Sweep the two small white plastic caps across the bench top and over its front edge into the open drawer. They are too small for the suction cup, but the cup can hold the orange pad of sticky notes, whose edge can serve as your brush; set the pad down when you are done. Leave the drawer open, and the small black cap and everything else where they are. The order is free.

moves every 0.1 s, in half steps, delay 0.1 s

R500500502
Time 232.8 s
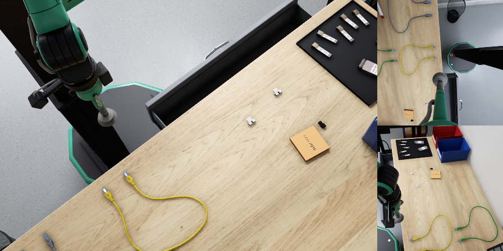C564 R434700352500600500439500579040e414580410

R513502503498498500500
R530508503494494499500
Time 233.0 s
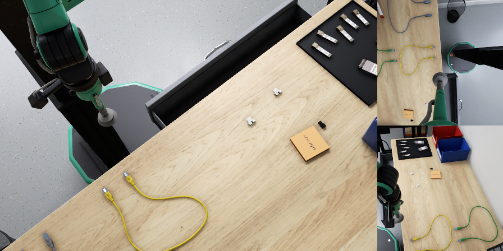C564 R434700352500600500439500579040e414580410

R552516504489488497500
R575522502486484493500
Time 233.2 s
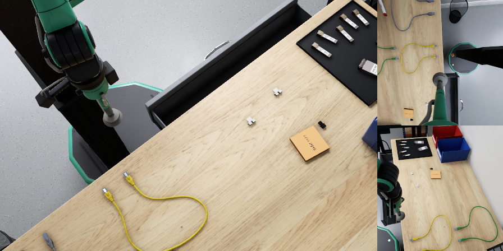C564 R438701352501600497436503577040e415580410

R592526505484482492500
R598528505483480490500
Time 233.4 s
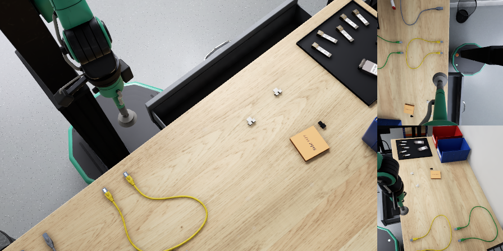C564 R447704353504600492431508572040e418581410

R600530505483480490500
R601530502483482488500
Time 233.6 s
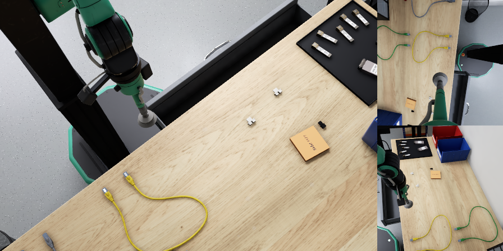C564 R458707353508599486427515566040e422582410

R602530504482482486500
R600530505484484485500
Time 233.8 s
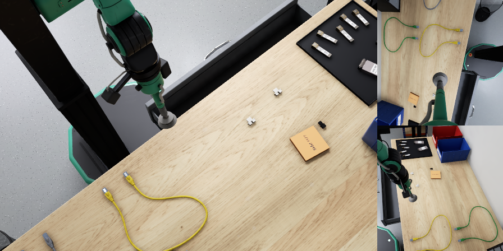C564 R469710353513597481423522560040e427585410

R598530505487486487500
R597532503487486487500
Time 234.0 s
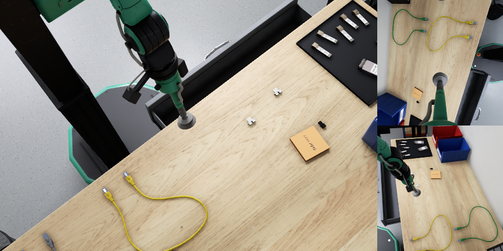C564 R480714354519595476421529554040e432587410

R598534505486486485500
R598536505488486484500
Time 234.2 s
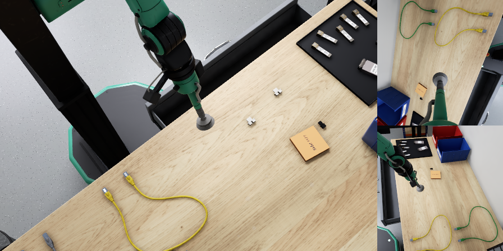C564 R490718354525593473420535548040e437591409

R596536506488488486500
R596540504488490486500
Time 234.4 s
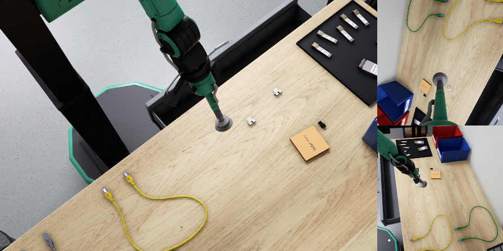C564 R501722354531590471420541543040e442596408

R596540506490490486500
R594542506492490485500
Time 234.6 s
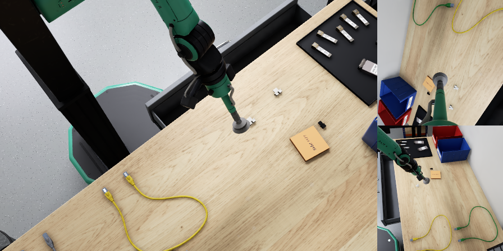C564 R511726354536588469420547538040e448602408

R594544506493492487500
R592544505493492487500
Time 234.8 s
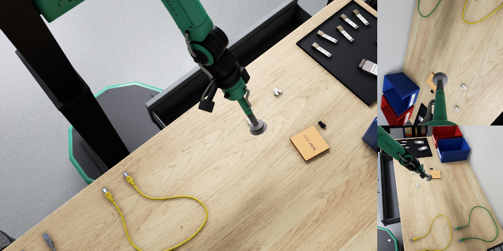C564 R522731355541585468421551534040e453609407

R590546505493492487500
R590548505493494487500
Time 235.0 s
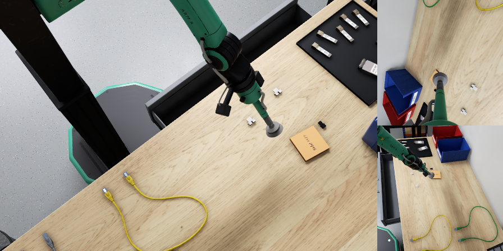C564 R532736355546583467422555530040e458617407

R588546506493494489500
R581544505493494489500
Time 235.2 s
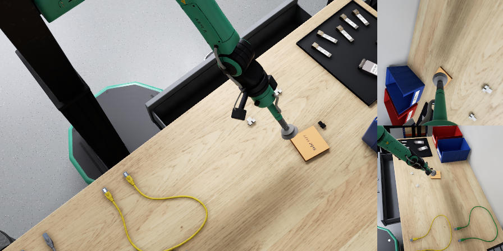C564 R542742356550580467424559528040e462626407

R565536505496496491500
R545524506497498495500
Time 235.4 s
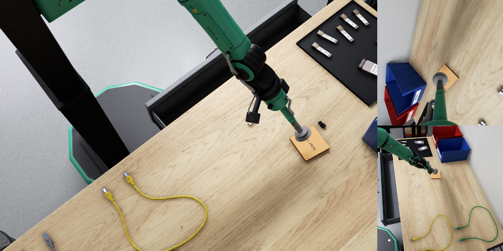C564 R551747356553578467425562525040e465635408

R525510502497500497500
hold
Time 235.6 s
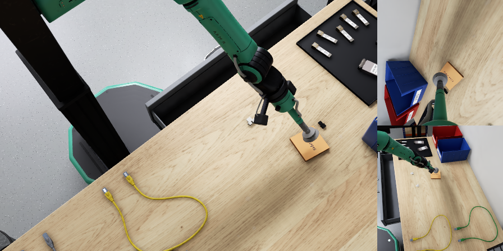C564 R555749356555577467426563524040e466642409

hold
hold
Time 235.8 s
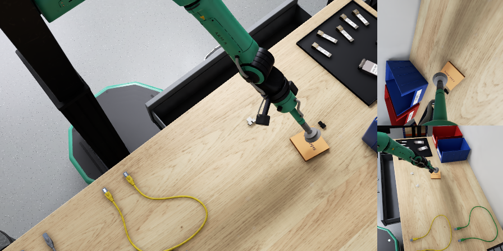C564 R556749356555576467426563524040e467644409

hold
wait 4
R501514504500500500500
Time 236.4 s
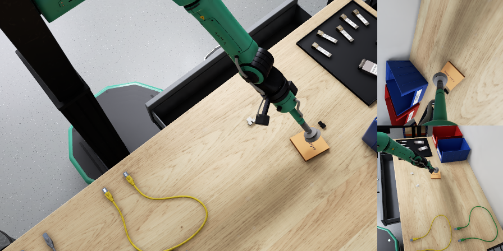C564 R556749356555576467426564524040e467644409

R503530505
R506542507500498500500
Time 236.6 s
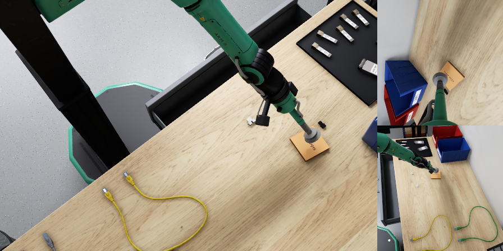C564 R556752357555577467426563524040e467645409

R509542504
R506536501
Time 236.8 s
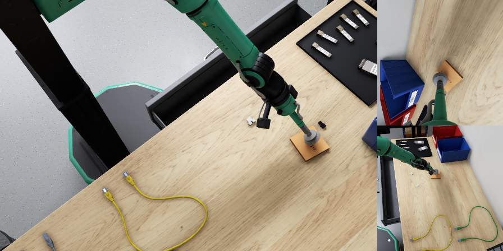C564 R557756357555577467426563523040e467650409

R504526499500500500500
R489514498503500505500
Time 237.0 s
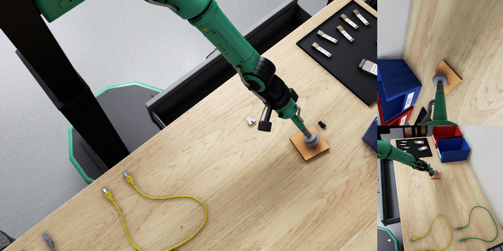C564 R558760357555576467426563523040e467655410

R474510502507502511500
R461508501510504514500
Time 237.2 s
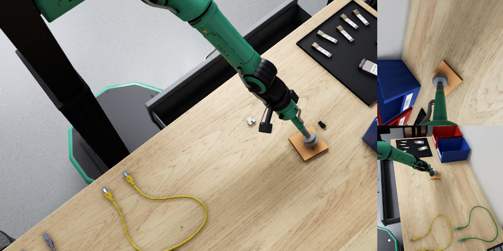C564 R557760356553578468425561524040e467657410

R453510503513504519500
R451508504514504523500
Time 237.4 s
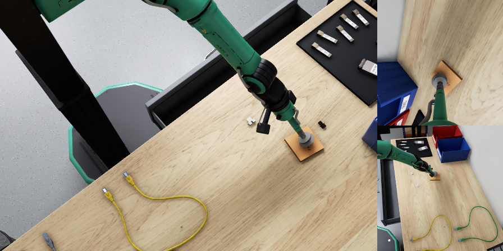C564 R553761356549582470422556527040e467655409

R451508504514504523500
R452508505514504523500
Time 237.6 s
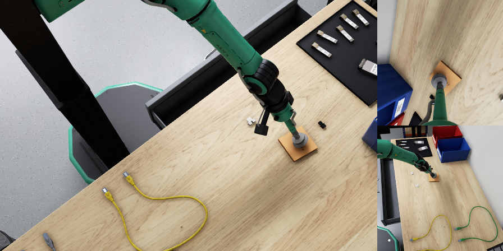C564 R549761356541587474418548531040e466654408

R454508507516502523500
R462506505513502519500
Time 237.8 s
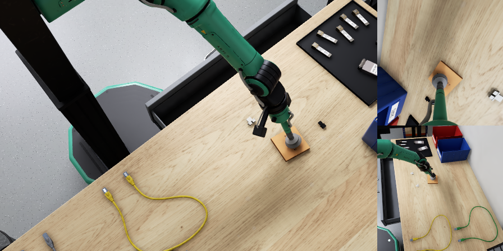C564 R544762357533592478415539534040e466654407

R474502504510502514460
R488502501
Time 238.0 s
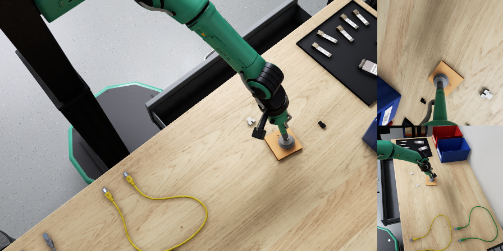C564 R541762357527595482412532536040e465655406

hold
R500502500
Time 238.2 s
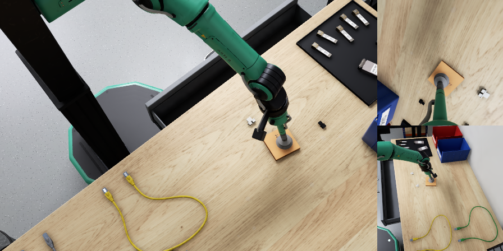C564 R540763357525595484412530537000e465657406

hold
hold
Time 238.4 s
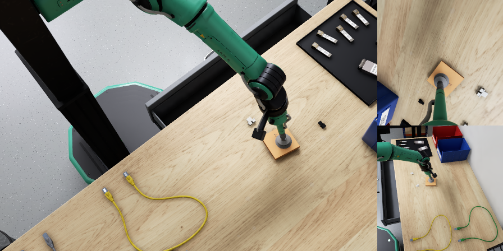C564 R539762357524596484412529537000e465659406

hold
hold
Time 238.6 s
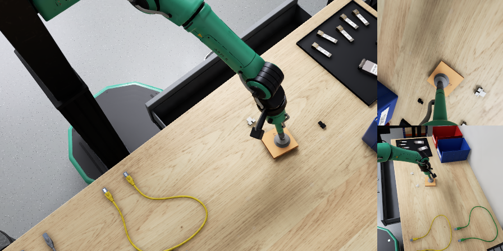C564 R539762358525596484412529537000e465660406

hold
hold
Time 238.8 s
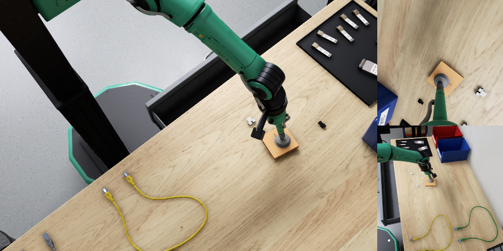C564 R539762358524596484412528537000e465661406

R507490496495496495500
R504476499490490492500
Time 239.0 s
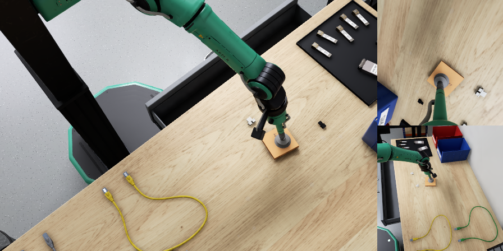C564 R539762358524596484412529537000e465661406

R501466504485484489500
R496468507482480486500
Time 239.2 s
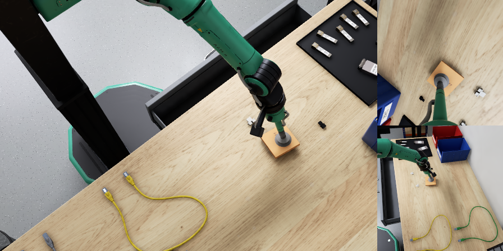C564 R539759358528594481411533532000e465653406

R496474507478476485500
R496484507476476487500
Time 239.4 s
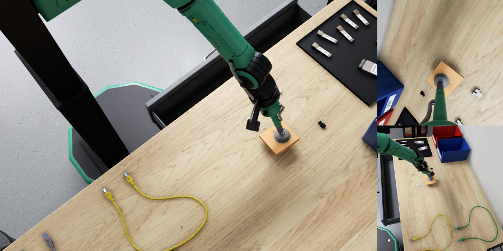C564 R538755359535591477411540522000e465643406

R498490509476476485500
R498494509476476485500
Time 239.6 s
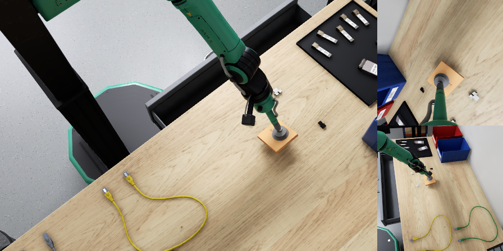C564 R537753360542587472411546510000e464638407

R498500507474478488500
R497502505476482487500
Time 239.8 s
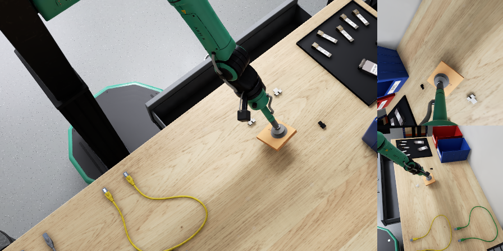C564 R536753361548582469414550497000e464635407

R497502505481486490500
R501502504488490493500
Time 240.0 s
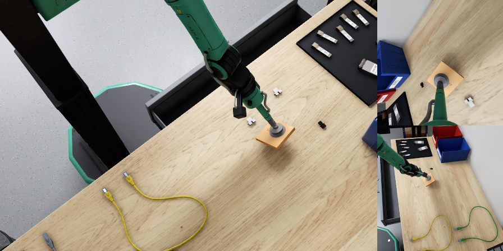C564 R535753361554577465416553488000e463634408

R504504501493496496500
R504504499498498499500
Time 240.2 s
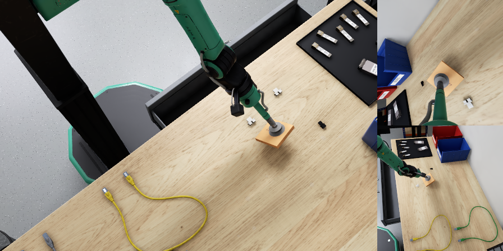C564 R535752362556574464417554483000e463635408

hold
hold
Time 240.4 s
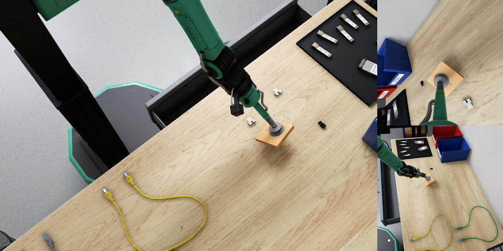C564 R535753362556574464418554483000e463635408

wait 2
R504504499
R507506496
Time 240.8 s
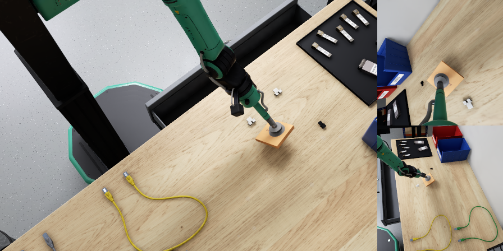C564 R535753362556574464418554483000e463635408

hold
R505504497
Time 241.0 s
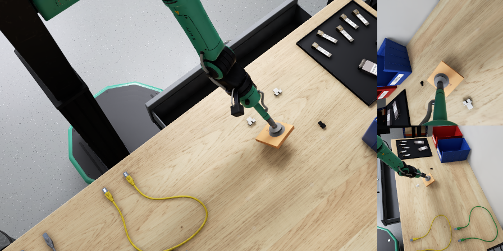C564 R535753362556574464417554483000e463635408

hold
R504502499
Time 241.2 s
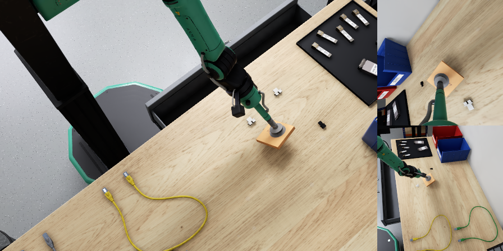C564 R535753361556574464417554483000e463636408

hold
R499506506
R495514514
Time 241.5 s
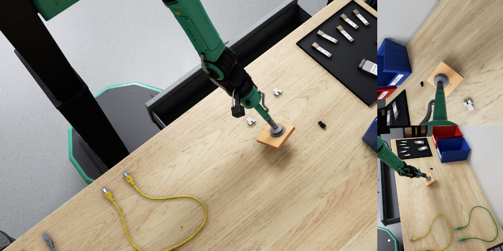C564 R535753361556574464417554483000e463636408

R490518517
R488516517502500500500
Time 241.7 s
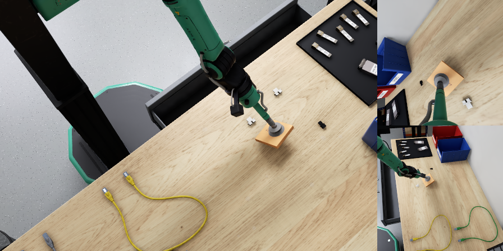C564 R535754363556574464417554483000e463636408

R483512523502498500500
R476508530502498501500
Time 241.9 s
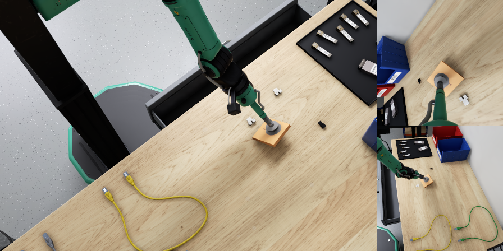C564 R533756365556575464417554483000e463636409

R467504541502498501500
R460502547502496501500
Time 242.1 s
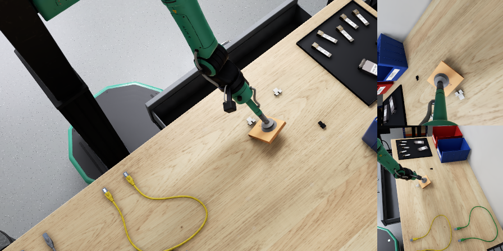C564 R530757368556575465417553483000e463635409

R456502550502496501500
R455504550502496501500
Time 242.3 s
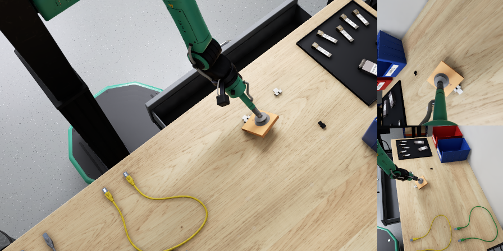C564 R525757373555576466417553483000e463632411

R455504550502496501500
R455502550502496501500
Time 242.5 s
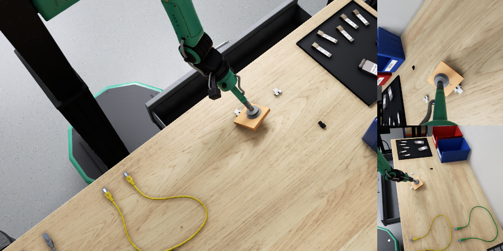C564 R520757379555577468416552482000e462629412

R455502552500496502500
R455504552500496502500
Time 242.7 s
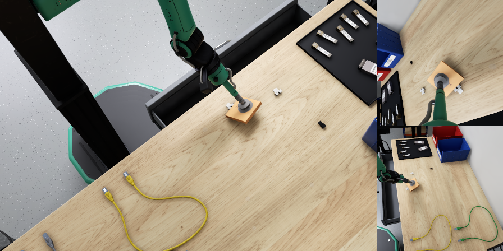C564 R514757384555578469416551481000e462627414

R458502547502494501500
R463502542502494501500
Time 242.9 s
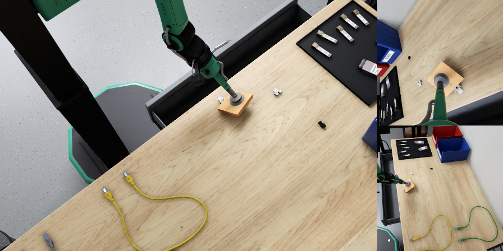C564 R509757390554579470416550480000e461625416

R469502534502496501500
R479502526
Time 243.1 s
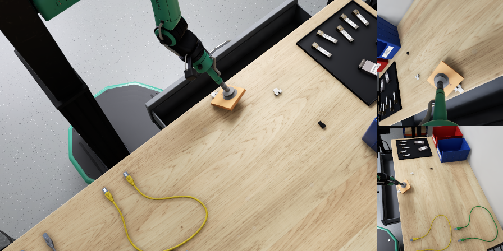C564 R504757395554579472416550479000e461624417

R496494515500498500500
R515480503500498498500
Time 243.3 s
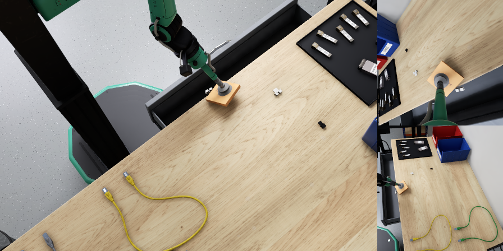C564 R501757398554580473416549479000e461624418

R543466492499496496500
R565462486499494496500
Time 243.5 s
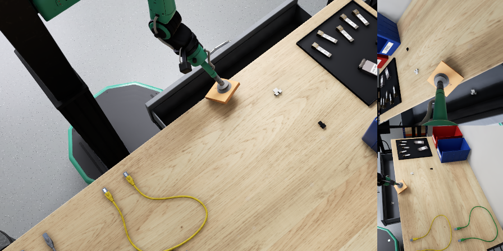C564 R502755398554580473416550478000e461622419

R584472482499494496500
R594490479497494497500
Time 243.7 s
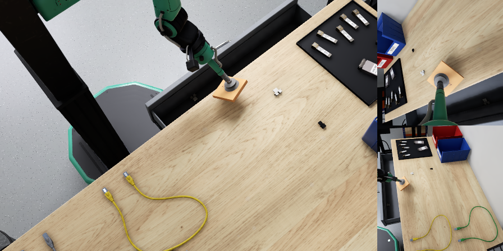C564 R509750397555579474417550476000e461619420

R602500479497494495500
R602504479496494493500
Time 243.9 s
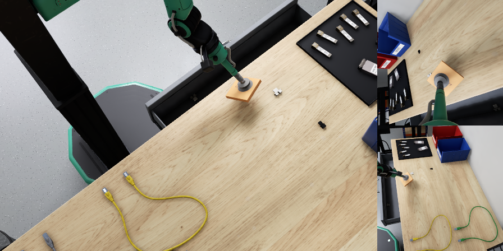C564 R519749395557578474418551474000e462620420

R602504477496494493500
R600506478497494495500
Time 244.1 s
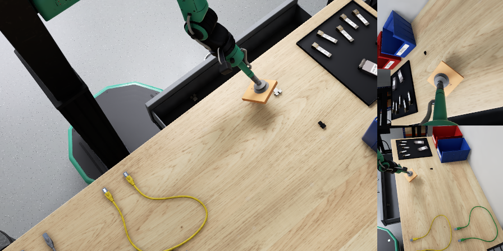C564 R530749393559577474419552472000e465623421

R596508481499496494500
R590514482499496494500
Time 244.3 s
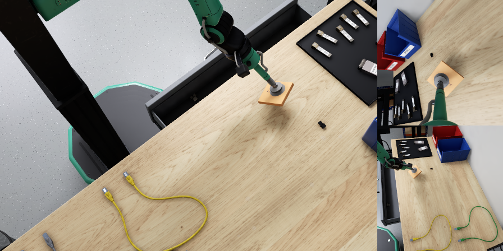C564 R540750391560576475421553470000e467628421

R572516485497496495500
R549514490
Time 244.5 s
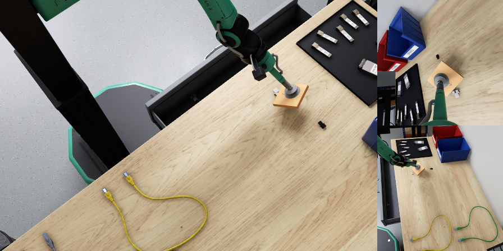C564 R550751389562575475422554469000e469634421

R528510495
R514504497
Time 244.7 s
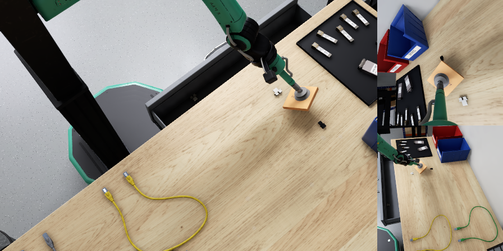C564 R555752388562574475423554467000e471639421

hold
R504502499
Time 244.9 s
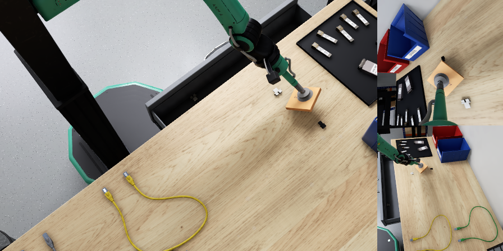C564 R557753387563574475423554467000e471640421

hold
R501508504
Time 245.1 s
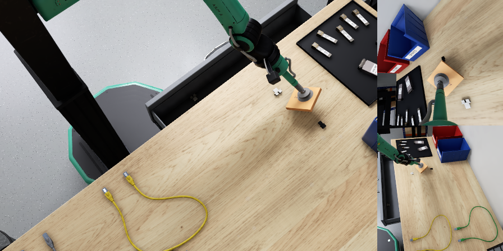C564 R557753387563574475423555467000e471640421

R497516511500498498500
R494518516
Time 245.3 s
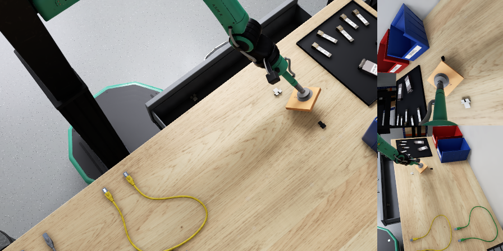C564 R556753388563574475423555467000e471640421

R496516515501498498500
R486512518502498500500
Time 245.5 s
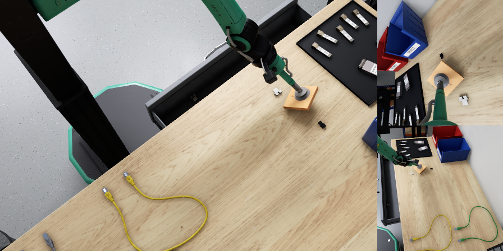C564 R555755390563574476423555467000e471641422

R471510525502498501500
R462504530500498502500
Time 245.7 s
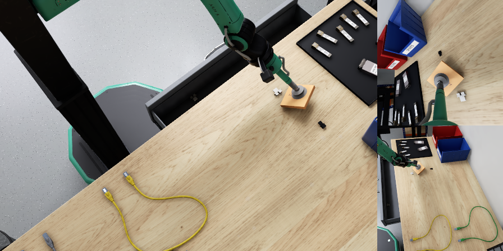C564 R553756392563574477423555467000e471640422

R457502533500496502500
R455502536502496501500
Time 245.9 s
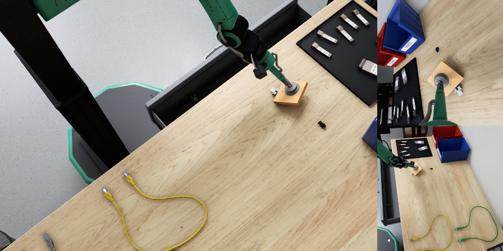C564 R548756396562575477423554466000e470637423

R453504536502496501500
R453504536500496502500
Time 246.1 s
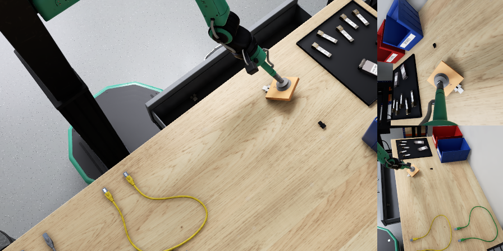C564 R542756400562576479423554466000e470634424

R453502536500496502500
R453502534502496501500
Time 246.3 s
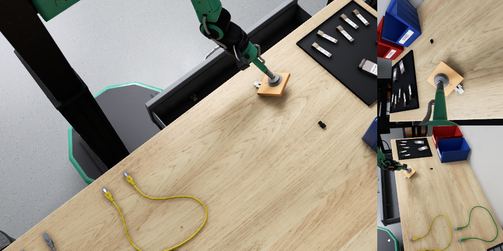C564 R537757404561576479423553465000e469632425

R453504534502496501500
R455504536502496501500
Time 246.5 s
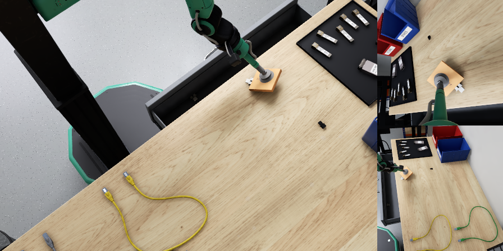C564 R531757407561577481423552464000e468629426

R459502535
R465502527500498502500
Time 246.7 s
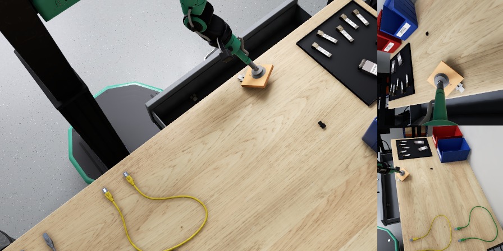C564 R526757411561578482423552464000e468628428

R474502521500496502500
R484502512
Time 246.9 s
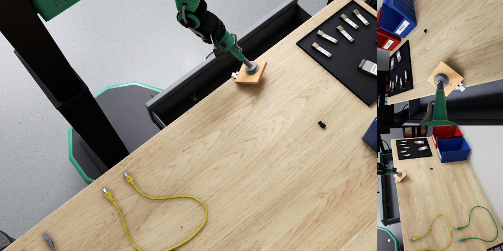C564 R522757414560578482422551463000e467626429

hold
Re514492499
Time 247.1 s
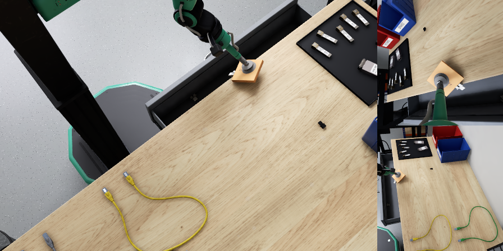C564 R520757415560578483423551462000e467626430

hold
hold
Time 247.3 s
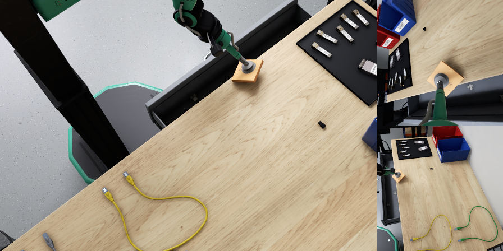C564 R520757415560579483422551462000e467625429

hold
hold
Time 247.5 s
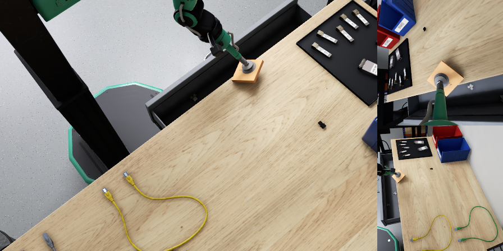C564 R520757415560579483422551462000e468625429

hold
hold
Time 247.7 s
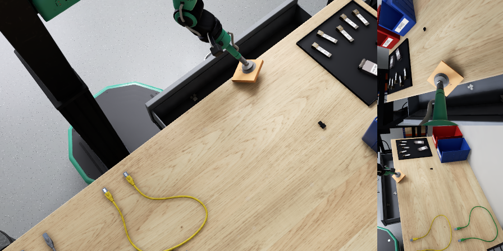C564 R520757415560579483422551462000e468625429

hold
R505488488501504498500
R510474473504510499500
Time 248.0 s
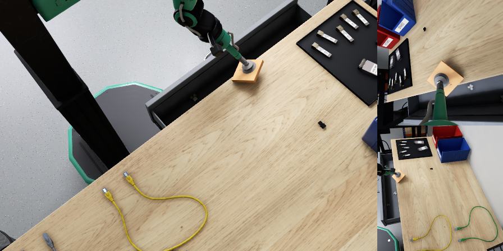C564 R520757415560579483422551462000e468625429

R519464450508518500500
R524462428511526502500
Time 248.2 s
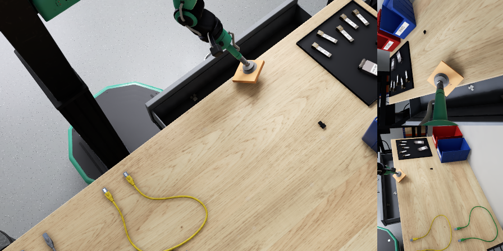C564 R521754412559579482421552466000e467623428

R526478413513530503500
R529494407514532505500
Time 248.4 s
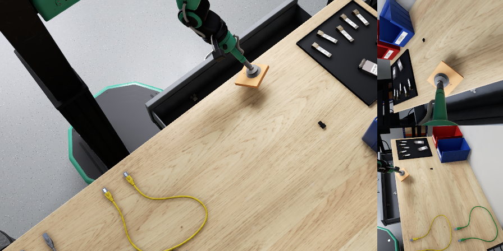C564 R523750405557580480418552476000e465619425

R528506405514532507500
R529510407516532506500
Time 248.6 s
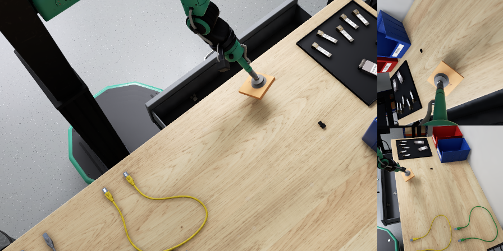C564 R526749395553582478415551489000e464620421

R524514412517532510500
R522516414517530512500
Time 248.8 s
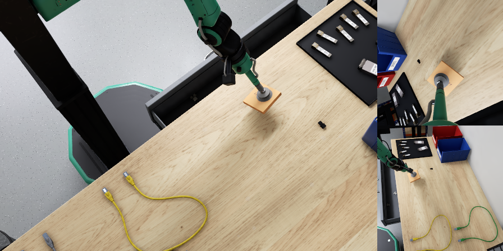C564 R529750385547585477413549502000e464622417

R520520421518526514500
R517526424518526516500
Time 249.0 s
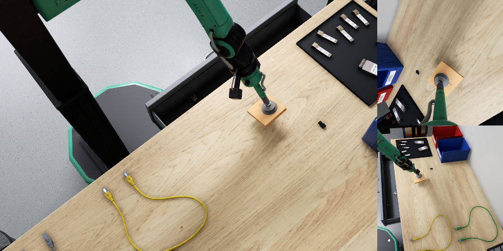C564 R532751376540589478411543516000e465627413

R517530434514522517500
R518530446512518516500
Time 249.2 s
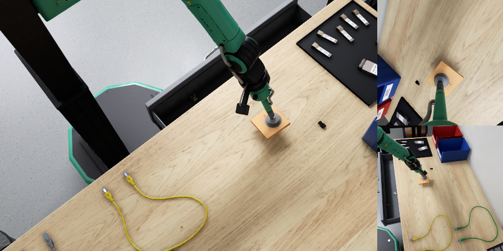C564 R533754367532593482411536527000e465635409

R518530463510512514500
R515530478507506511500
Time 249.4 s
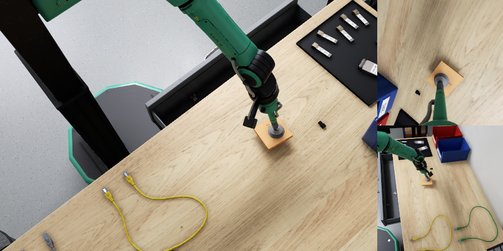C564 R535757361524596485411528535000e466645406

R512528489504502507500
R509518494
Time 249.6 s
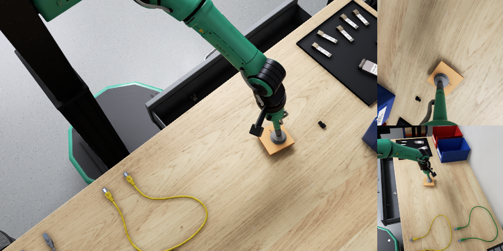C564 R536760359519597487410522538000e465657406

R507510496500500500530
hold
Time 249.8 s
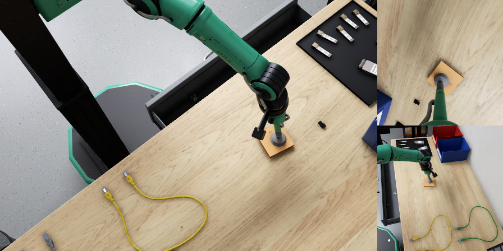C564 R536762359517598488410520539000e464664407

R507508496
hold
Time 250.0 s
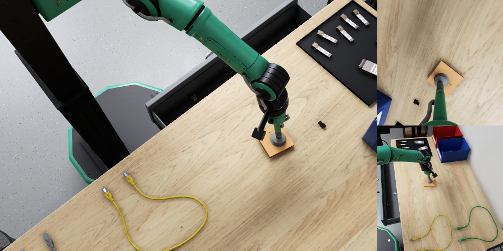C564 R536762359517598489410520539000e464665407

hold
hold
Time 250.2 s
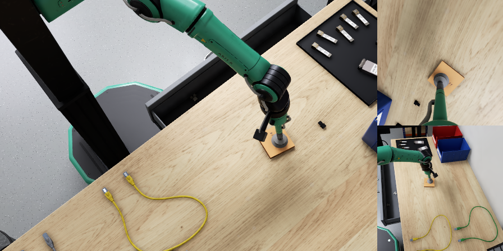C564 R537763358517598488410520539040e464666407

hold
hold
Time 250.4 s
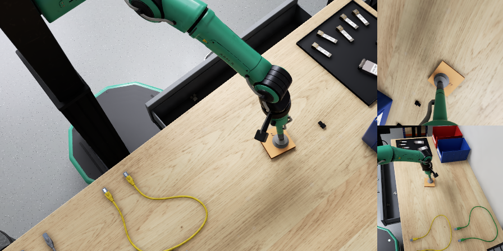C564 R538763358517598488410521539040e464665407

hold
hold
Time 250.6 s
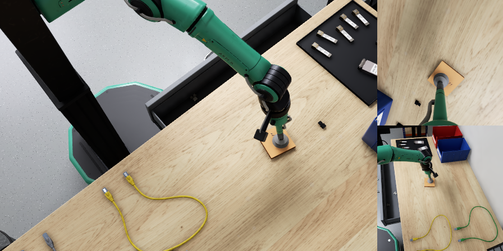C564 R538763358518598488410521539040e464665407

hold
R497486503497500497500
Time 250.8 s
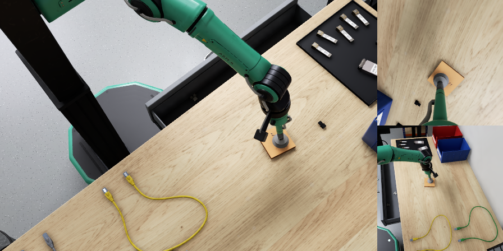C564 R538763358517598488410521539040e464665407

R493472506496500493500
R490458509493500489500
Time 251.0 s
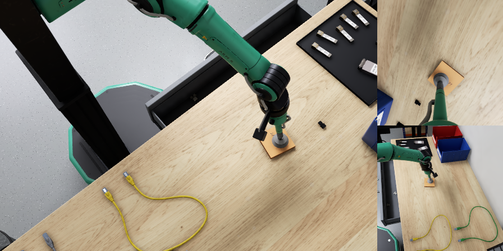C564 R537761358519597487411523538040e465661406

R479452513490500486500
R476442518488500482500
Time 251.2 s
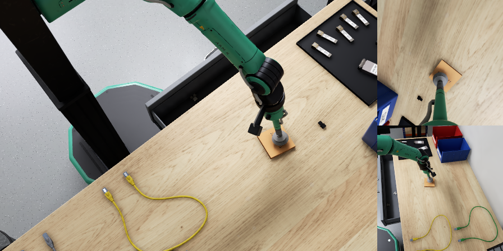C564 R536757359524596484412528538040e465648406

R466438523487500479500
R460432528484500475500
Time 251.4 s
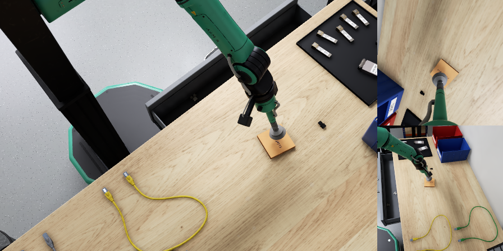C564 R533751361531593480414536536040e464635407

R456434529481500474500
R460438530484498475500
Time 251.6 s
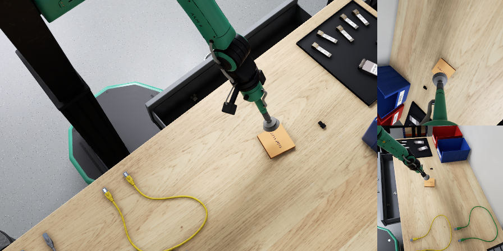C564 R528743364540588474418547534040e461623409

R470452522487500481500
R481468515491500488500
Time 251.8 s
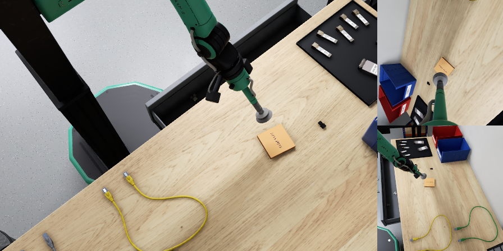C564 R524737367548582469423556530040e457615411

R492484508495500495500
R499494502
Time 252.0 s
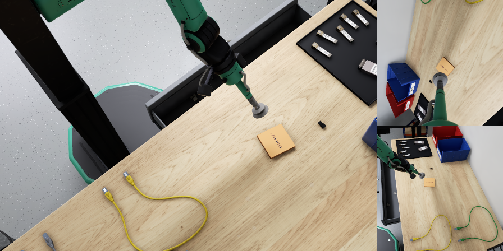C564 R522734369550580466425560529040e455611413

hold
hold
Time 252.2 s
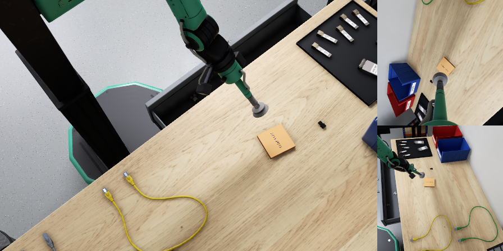C564 R522734369551579466425560528040e455610413

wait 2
R499498502
R495496503
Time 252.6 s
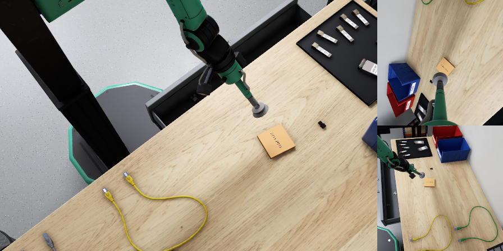C564 R522734368550579466425560528040e455610413

hold
hold
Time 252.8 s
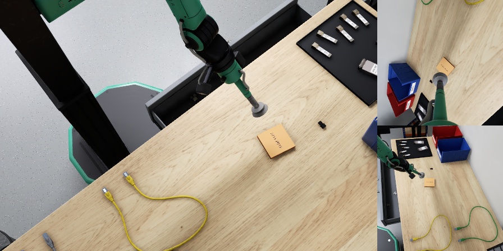C564 R521734369550579466425560528040e455610413

hold
hold
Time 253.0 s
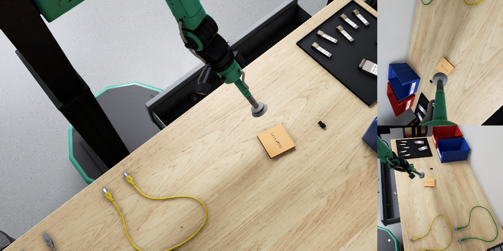C564 R521734369550579466425560529040e454610413

hold
hold
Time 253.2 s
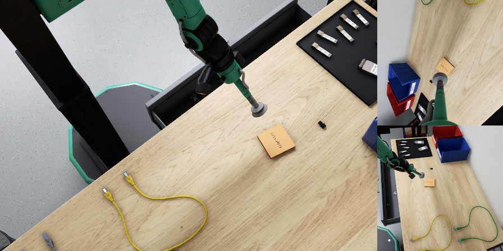C564 R521734369550579466425560529040e454610413

hold
hold
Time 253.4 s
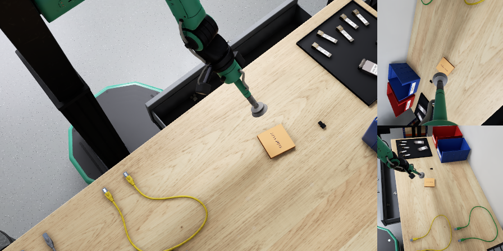C564 R521734369550579466425560529040e454610413

hold
hold
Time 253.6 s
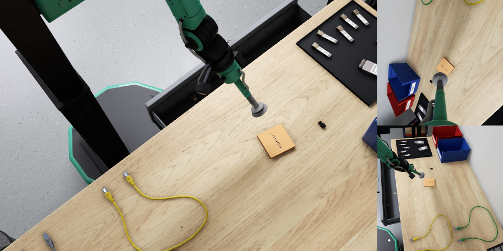C564 R521734369550579466425560529040e454610413

done
